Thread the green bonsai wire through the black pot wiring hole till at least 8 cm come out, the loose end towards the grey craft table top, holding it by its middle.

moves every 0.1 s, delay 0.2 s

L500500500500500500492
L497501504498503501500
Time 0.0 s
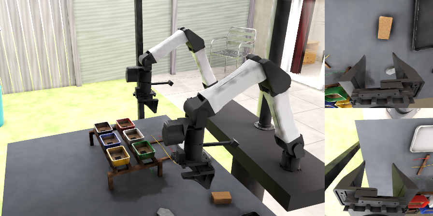C523 R490646586500600499530499405075 L534646443499600499528499404075

L492502509496508502483
L486503518493513504500
L479503524490518505487
L473503528488521506500
L469503529486523507486
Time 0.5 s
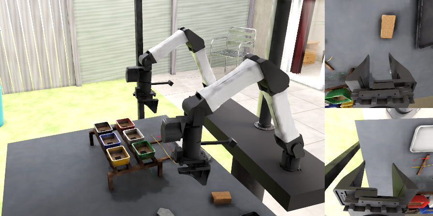C523 R490646586500600499530499405075 L532646448498600496519496402041

L467503528486524507500
L468503527485524507487
L468503527485524507500
L469503528485524507493
L468503529485524507500
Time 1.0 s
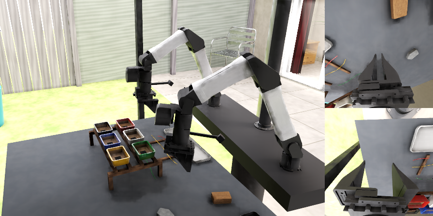C523 R490646586500600499530499405075 L522648461488598484491483402014

L468503529485524507495
L467502529485524507500
L468501529485524507500
L469501529485525507500
L469501530485525507500
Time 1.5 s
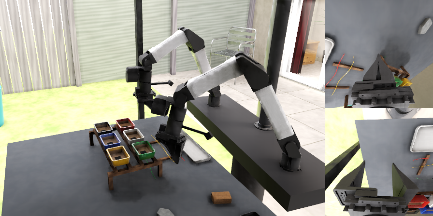C523 R490646586500600499530499405075 L512649475475593474465467412000

L468502532485525506500
L467502534486525507500
L466502535486525507500
L468501534485525507500
L468500534485525507500
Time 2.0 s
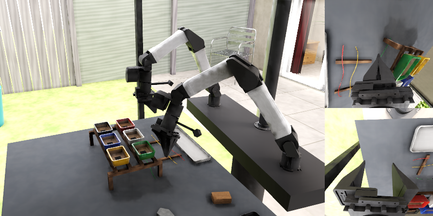C523 R490646586500600499530499405075 L503651488461587471444452432000

L468498534485525507500
L470497531486523506500
L473496527488521506500
L479496519490516505500
hold
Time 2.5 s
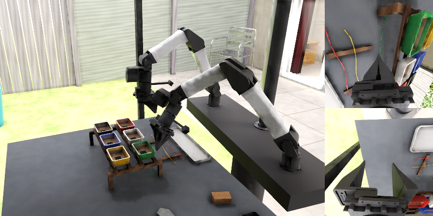C523 R490646586500600499530499405075 L493652502447580471432440458000

L490497505
L493497501497503502500
hold
L493504498499502501500
L488512496500502501500
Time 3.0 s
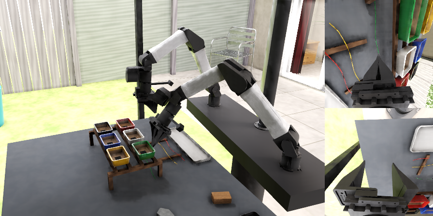C523 R490646586500600499530499405075 L490651504443577472430437467000

L482519495
L477522494
L474521495501503502500
L475519497
L478518497
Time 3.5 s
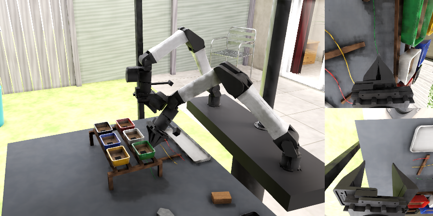C523 R490646586500600499530499405075 L486657502443577472430436467000

L481516499
L486513500
hold
L494504501
hold
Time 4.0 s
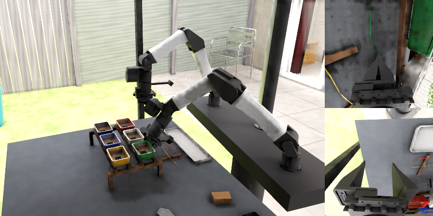C523 R490646586500600499530499405075 L480663500442577473430436468000

hold
L499502500501500500500
L502503499502498501500
L506503498
L510502497502497501500
L514500497501498501500
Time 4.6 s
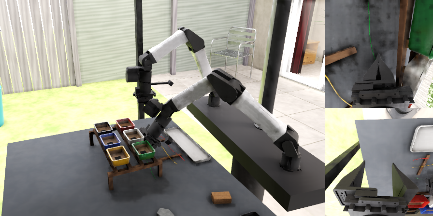C523 R490646586500600499530499405075 L480663500441576473431436468000

L518500497
L519500497
L519499498
L520500500499498499500
L521501503499498498500
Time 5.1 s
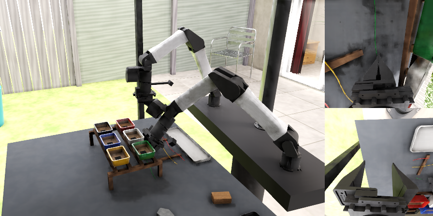C523 R490646586500600499530499405075 L484663500440576474432435467000

L521502505499498497500
L520502508
L518501508
L516501508500499498500
L510497506
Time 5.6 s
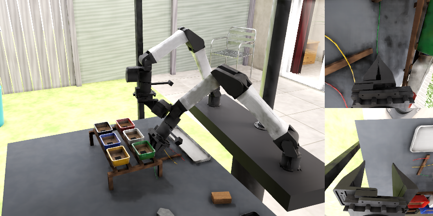C523 R490646586500600499530499405075 L490663502441576472432435468000

L503492503500501498500
L499488501501502495500
L498484501503503491510
L501486502505506485507
L506491500506508479500
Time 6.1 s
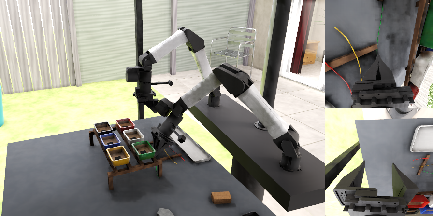C523 R490646586500600499530499405075 L491661503442577472431436468000

L512495500506510473505
L515497501507511470509
L517499502507512467500
L520499502507512466505
L522498502507512465500
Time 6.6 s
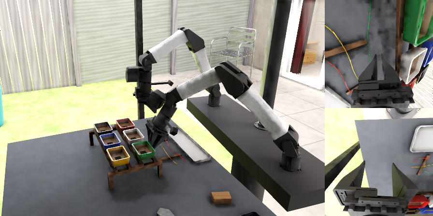C523 R490646586500600499530499405075 L488655504454587483419451468013

L525497501507512465500
L528499499505510469500
L531501496
hold
hold
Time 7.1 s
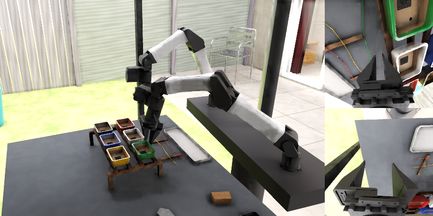C523 R490646586500600499530499405075 L487652506479598497406478475018

L516505497
L505505498500499497500
L499507498501495501500
L502511495500493500500
L507515493500491499500
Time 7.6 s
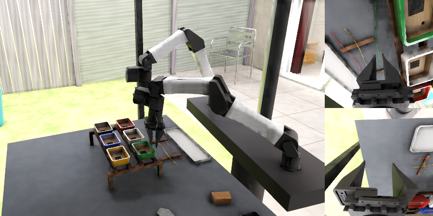C523 R490646586500600499530499405075 L493652505490599496403490477018

L507514493500492499500
L506516494500493499500
L501517496
L498517498501497501500
L496512500
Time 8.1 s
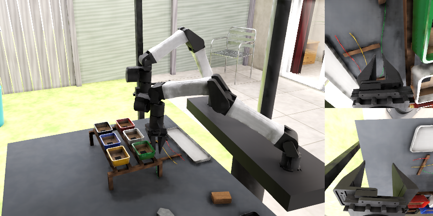C523 R490646586500600499530499405075 L497659502496600494405494470018

hold
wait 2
L495497501500499503500
L492493500500498505500
L489492501500498506500
L486493501500497508500
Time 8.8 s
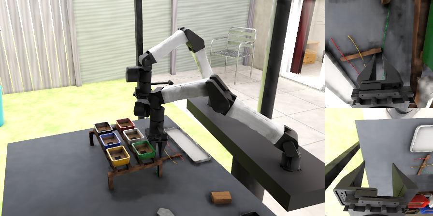C523 R490646586500600499530499405075 L497662501496600494405494469018

L485495501500497508500
L485496501500497508500
hold
hold
hold
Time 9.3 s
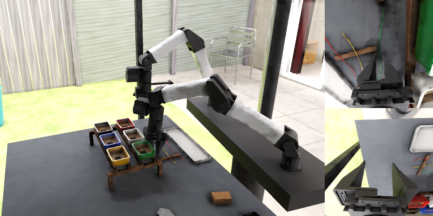C523 R490646586500600499530499405075 L493661502489599494406488467018

L495497500
hold
hold
L498500499
L499503499500499501497
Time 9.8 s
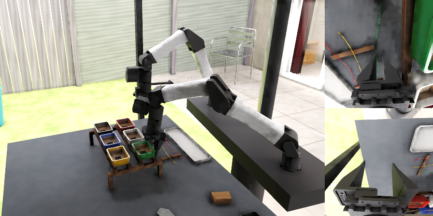C523 R490646586500600499530499405075 L492661502487599494407486467018

L498507499500500501497
L497509499
L496506500500500501497
L495505500
L495504500500500502497
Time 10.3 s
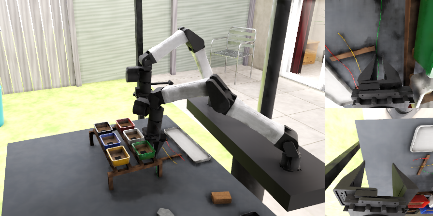C523 R490646586500600499530499405075 L493662502488599494407487467012

hold
L495503500500500502497
hold
L494502500500500502497
L493497501500500504500
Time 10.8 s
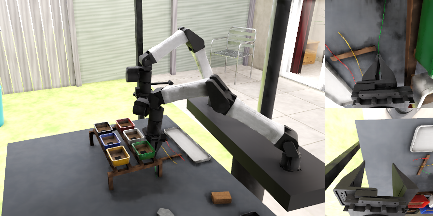C523 R490646586500600499530499405075 L493663502489599494407487467001

L493491502500500505500
L495485502500500506500
L496480502500499506500
L497479504499499506500
L496481507499499507500
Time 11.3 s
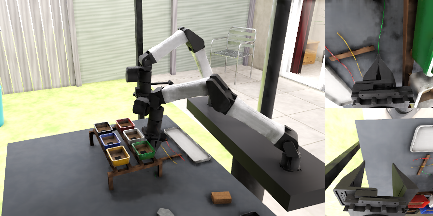C523 R490646586500600499530499405075 L492660502485599494407484467000

L494488513499499507500
L491493517498498508500
L494496518499496508500
L499497517499492507500
L509500513499488505500
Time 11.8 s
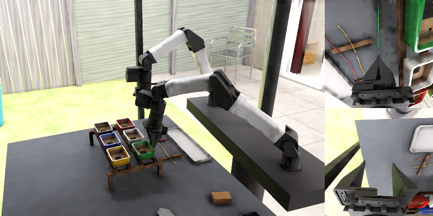C523 R490646586500600499530499405075 L491655507478597493408477468000

L514500509500483504500
L514502504500479502500
L511504499500477501500
L507504497499481501500
hold
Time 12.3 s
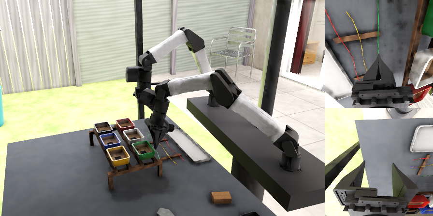C523 R490646586500600499530499405075 L494656511477597490415474454000

hold
L504501497499495499500
L502501498
hold
hold
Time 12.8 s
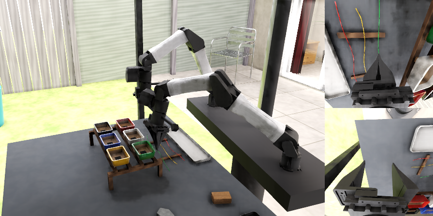C523 R490646586500600499530499405075 L496657510478597487420474446000

L500507500499499500500
L499511501500499501500
L498514501
L497514501500499502522
hold
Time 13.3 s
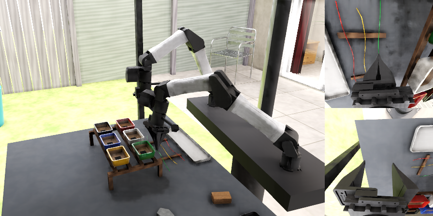C523 R490646586500600499530499405075 L496659510479597486420475445000

hold
hold
hold
hold
hold
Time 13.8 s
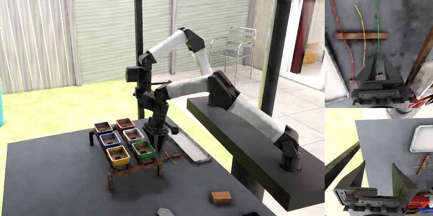C523 R490646586500600499530499405075 L495661511477597487420474445022

R503500492499505498496 L503494498499499500500
R507499483499511496489 L508485496499499499503
R510499473498518494500 L512476493501497499500
R513498465498524492493 L516468488503495500500
R514498460497528491500 L525468476504491498500
R515497457497531491493 L533471465506487497505
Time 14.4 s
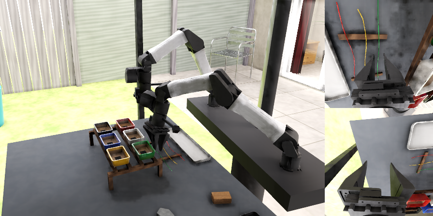C523 R491645581502600498521498402057 L498656509478597487421474444025

R514497455497533491500 L538473455507484496500
R513496455497533491494 L540475450507482495500
R512496454497534491500 L542478448507481494500
R511496453497534491495 L544482446507481493504
R506498450496534492500 L544485443507481492500
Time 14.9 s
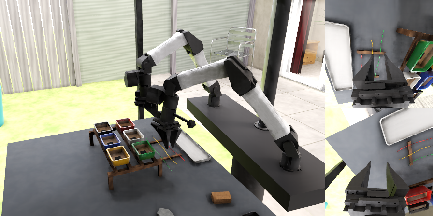C523 R495644566509599493489494401044 L512645491486598489431482430030

R501500447495534493496 L543486443508482492500
R498502446495534493500 L540488448507484492500
R497504445495534493497 L535490456507486494500
R496506445495534493500 L526494472
R497508445495534492497 L516496486504496497500
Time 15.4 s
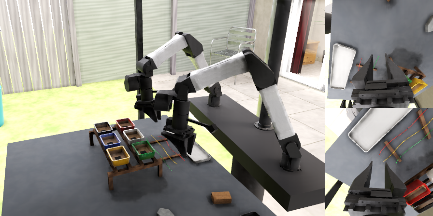C523 R496645549513598485456492411032 L526640469496600493449492414034

R496508444495534492500
R494507443495534492497
R493507443495534492500
R492507445495533493500 L501499501
R493507450495530493500
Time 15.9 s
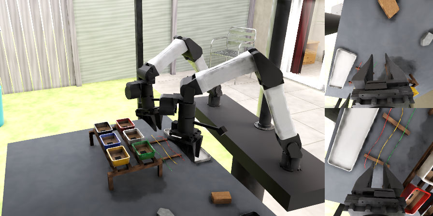C523 R497648530514596477427494431026 L530639465499600496452496412034

R493505457496527494500
R493503469496520495500
R494501480497514497497
R495500489498509498497
R497500494499505499497
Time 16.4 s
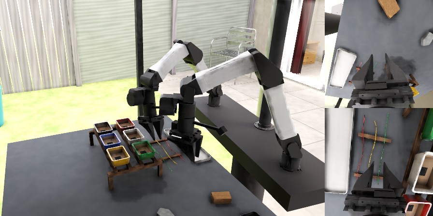C523 R495650516513595470412497453026 L530639465499600496452496412034

R498500496499503499497
R499500497499502499497
R499500498499501499497
hold
hold
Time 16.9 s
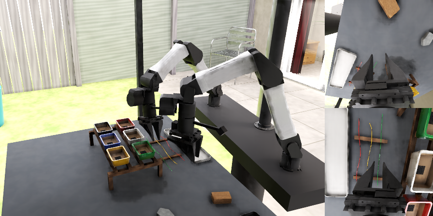C523 R495650516512594469410498457023 L530639465499600496452496412034

R500507494
R501515490500501500500
R501523487
R500527485501502500500
R498527488501502500500
R498525491
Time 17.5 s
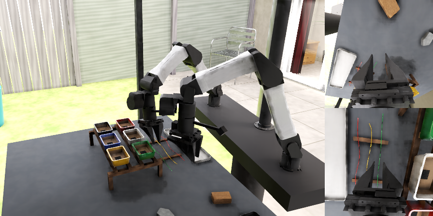C523 R496655513514594470410499456023 L530639465499600496452496412034

R498520493
R498517495
R498513496
hold
hold
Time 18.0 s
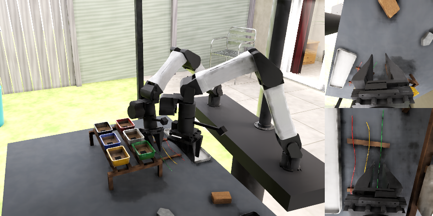C523 R497662511514594470410500457023 L530639465499600496452496412034

hold
R498503500501501500497
R499502501502500499500
R499502501502500499497
hold
R500502503502500500497
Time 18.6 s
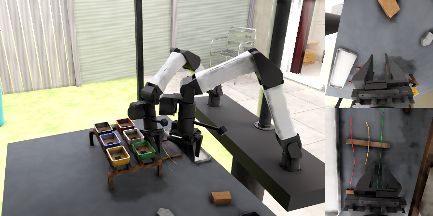C523 R496663510514594471410500457017 L530639465499600496452496412034

hold
R500502503501500500497
hold
R501502502501500500497
hold
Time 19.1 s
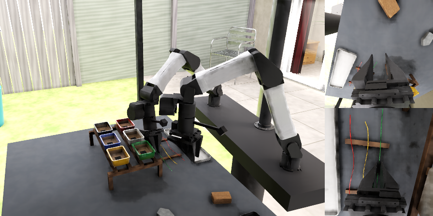C523 R496663510514595471410500457011 L530639465499600496452496412034

R500502501501500500497
hold
hold
R498501500
R499496500500500501500
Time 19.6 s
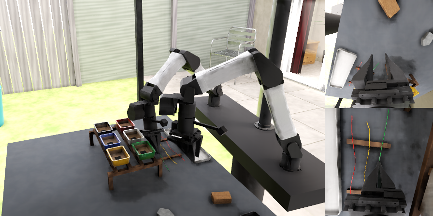C523 R497663511516594471410502457000 L530639465499600496452496412034

R499490500499499501500
R498482501
R498472504
R498460507
R500450512
R501443517500499499500
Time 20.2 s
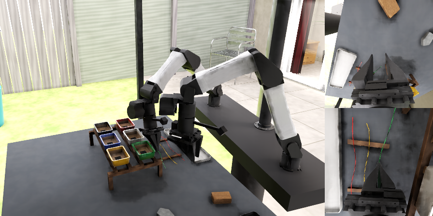C523 R496658511514594470410500457000 L530639465499600496452496412034

R504439520
R506444521
R508452520
R510468516
R510482511
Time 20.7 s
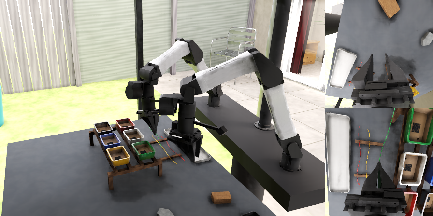C523 R493637515511594468410496458000 L530639465499600496452496412034

R509492507
hold
hold
hold
hold
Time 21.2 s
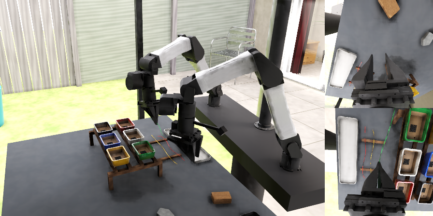C523 R495632518514594470410500457000 L530639465499600496452496412034

R495494499498496505500
R488492498497493510500
R481489498496489516500
R476487497496485520500
R474487497495483523500
R473487497495481524500
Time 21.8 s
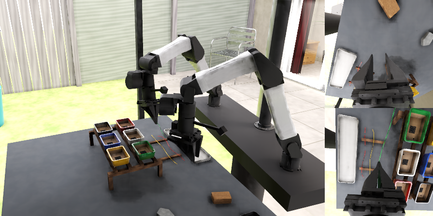C523 R493631518510595469412494453000 L530639465499600496452496412034

R473487498495480525500
R472486498495479525500
R471485498496479526500
R470485498497479526500
R470485498498480526500
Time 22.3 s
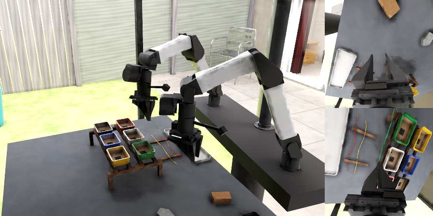C523 R485627517494593464427471438000 L530639465499600496452496412034

R469484498500481527500
R469484500501481527500
R468482501502482527500
R467481503502482528500
R467480503503482528500
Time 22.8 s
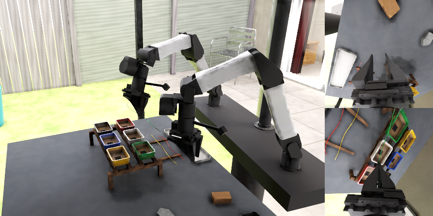C523 R476622517477588459453453425000 L530639465499600496452496412034

R468480503503482528500
R467479503504482528500
R467482504505483528500
R466483505506484528500
R466483505508485528500
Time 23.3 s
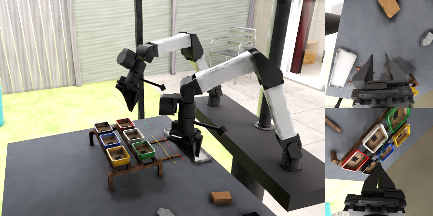C523 R466616518461581456482446418000 L530639465499600496452496412034

R466481506508486528500
R465479505509486528500
R464478506509487528500
R463477505510487529500
R462478504511488528500
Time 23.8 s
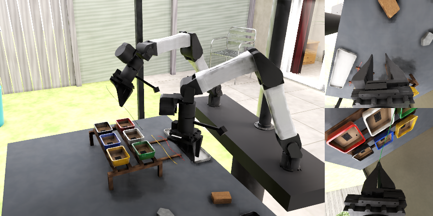C523 R456612520447571454511452413000 L530639465499600496452496412034

R462478505512489528500
R462479507513490528500
R463480510514491527500
R464481512515491527500
R464482512515492526500
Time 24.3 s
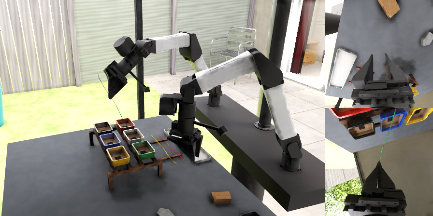C523 R444605522433559454534469411000 L530639465499600496452496412034

R465486511515492524500
R467492509515493522500
R470498508514494518500
R473503506513495515500
R477505506511497512500
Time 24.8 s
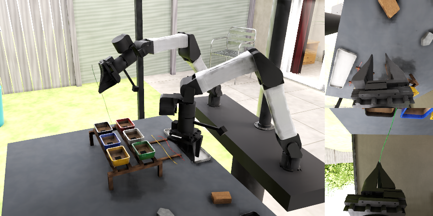C523 R433601526423547456548496412000 L530639465499600496452496412034

R483503504508498509500
hold
hold
hold
hold
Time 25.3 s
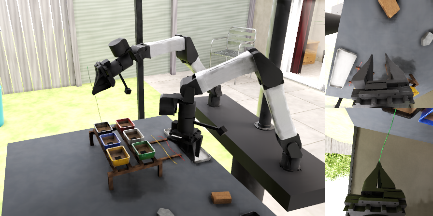C523 R428603527421545458550508414000 L530639465499600496452496412034

R496499501
R495502501
R494508502502502501500
R492513502502502500500
R491517502503503500500
R491516502503503500500
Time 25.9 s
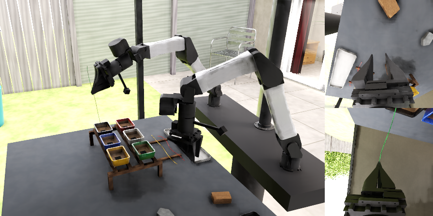C523 R427604527421544459550509414000 L530639465499600496452496412034

R492512502
R492509503502503501500
R493506503
hold
hold
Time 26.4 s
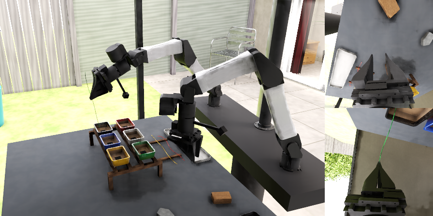C523 R425609527420547462548510413000 L530639465499600496452496412034

R496500501
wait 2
R497501499500500501500
R497502498500499500500
R497504497
R498505498
R499508499501499499500
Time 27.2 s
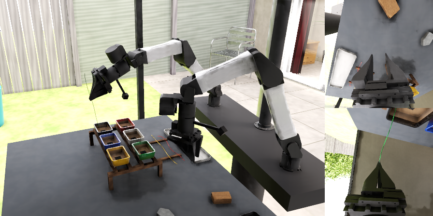C523 R424610527420546462547510413000 L530639465499600496452496412034

R499510500
R499512500501499499500
R499513500501499498500
R500515499
R501517499502499497500
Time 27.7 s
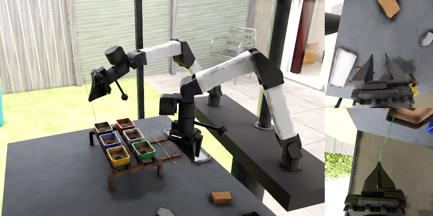C523 R424611527420546462548510413000 L530639465499600496452496412034

hold
R503517501
hold
hold
hold
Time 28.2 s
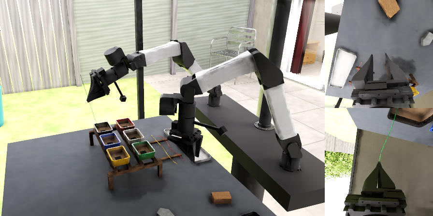C523 R422612526419544461547510413000 L530639465499600496452496412034

R505504501502499497500
R504494501501499499500
R504492501
R503493501500499500500
hold
hold
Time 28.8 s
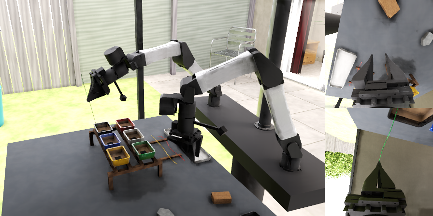C523 R423610526419544461547510413000 L530639465499600496452496412034

hold
R501494500500500501500
R500492501
R502490501
R504490501500499501500
R506492501500498500500
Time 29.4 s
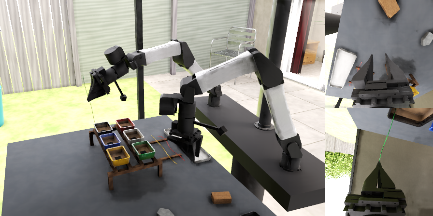C523 R423610526419544461547510413000 L530639465499600496452496412034

R506495501500498499500
R506497501
R506498500
hold
hold
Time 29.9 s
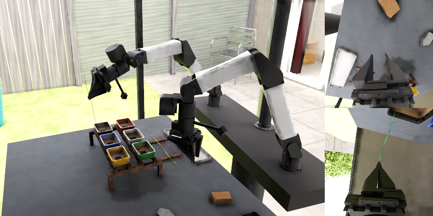C523 R424608527419544460548510413000 L530639465499600496452496412034

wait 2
R502498500
R502499500500498499500
R502499499
R502499498
hold
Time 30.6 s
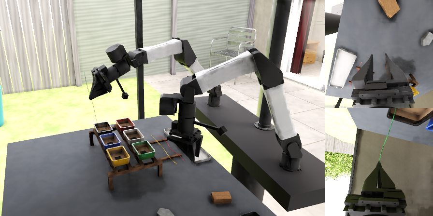C523 R425609527420545460548510413000 L530639465499600496452496412034

R502501499
R502501500
hold
hold
hold
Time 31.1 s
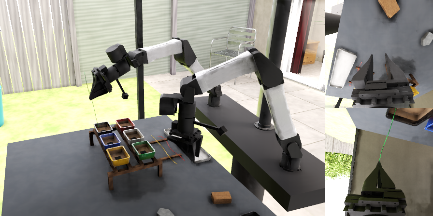C523 R425609527421546460549509413000 L530639465499600496452496412034

R501502499501499499500
R500507499
R500509499501499498500
R500512500
R501513500502499498500
R501513500502499498500
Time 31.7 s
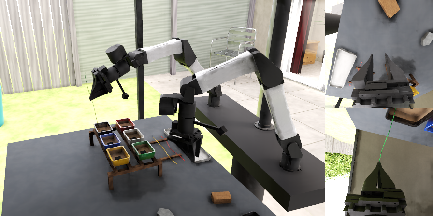C523 R425610527421546460549509413000 L530639465499600496452496412034

R500515499
R499515499502499498500
R499512499
hold
hold
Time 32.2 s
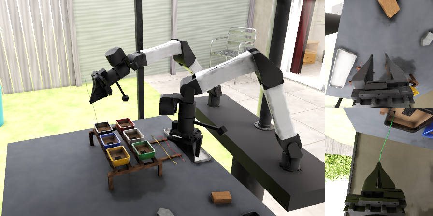C523 R425614527422548460550509414000 L530639465499600496452496412034

hold
R499507500499500498500
R498512500498500497500
R498516500497500495500
R498518500496500495500
R498517499495500495500
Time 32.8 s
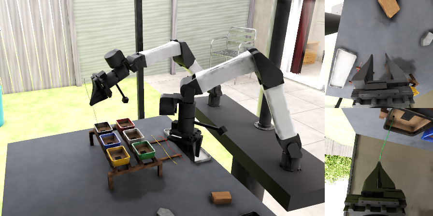C523 R425617527423550461550509414000 L530639465499600496452496412034

R500518498495499495500
R501519497494499494500
R501520497494499494500
R501519496494500494500
R502519495494500494500
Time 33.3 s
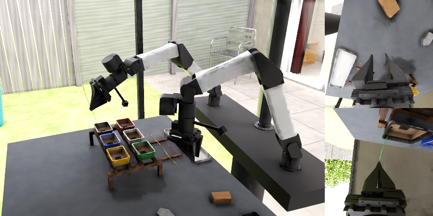C523 R425623528426553459550503413000 L530639465499600496452496412034

R502519495495500494500
R502519495495500494500
R502517496495500494500
R502516496495500495500
R502513496495500495500
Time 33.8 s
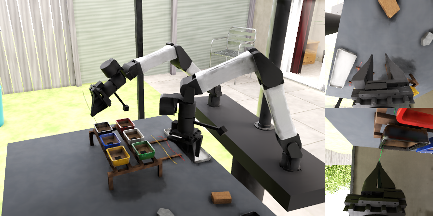C523 R425630527430556457550496413000 L530639465499600496452496412034

R502512496
R502509496496500497500
hold
hold
hold
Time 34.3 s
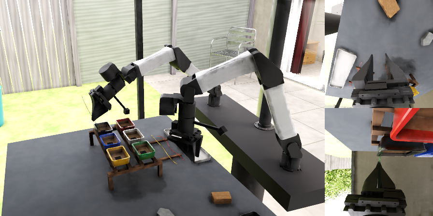C523 R426634527432558455549490413000 L530639465499600496452496412034

R499501498498500500520
hold
hold
hold
R500500499499500500506
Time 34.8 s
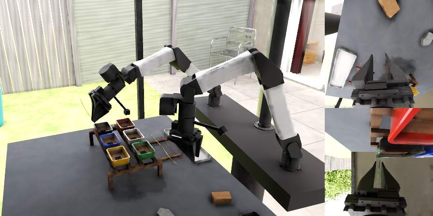C523 R426634527433558455549489414020 L530639465499600496452496412034

R503494502500500500500
R507486507501500500509
R513475511
R518464515502500500506
R523457517
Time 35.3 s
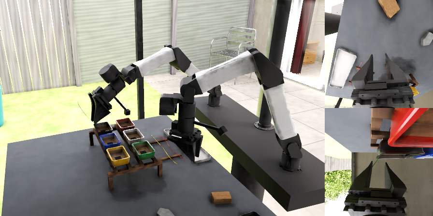C523 R427633527433559455549490413035 L530639465499600496452496412034

R527450519502499499505
R531444521
R533441522501498498504
R533446521
R530457519
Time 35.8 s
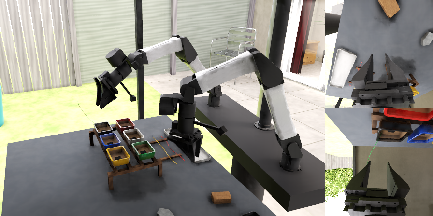C523 R436611534431556455549490413050 L530639465499600496452496412034

R524475514
hold
hold
hold
hold
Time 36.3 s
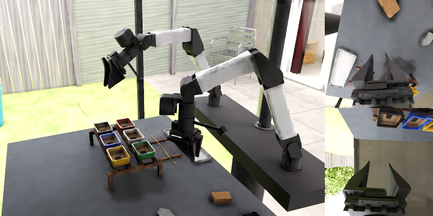C523 R442599538432557454550490414050 L530639465499600496452496412034

R503499501501499500500
hold
hold
hold
hold
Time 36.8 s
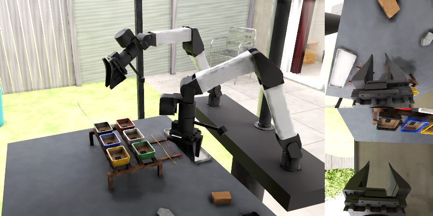C523 R443600538433559455550490414050 L530639465499600496452496412034

hold
hold
hold
hold
hold
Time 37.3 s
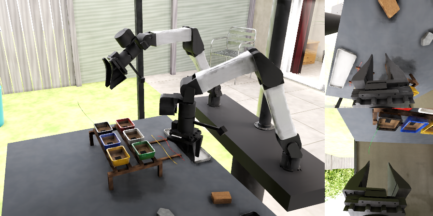C523 R443600538433559455550490414050 L530639465499600496452496412034

done
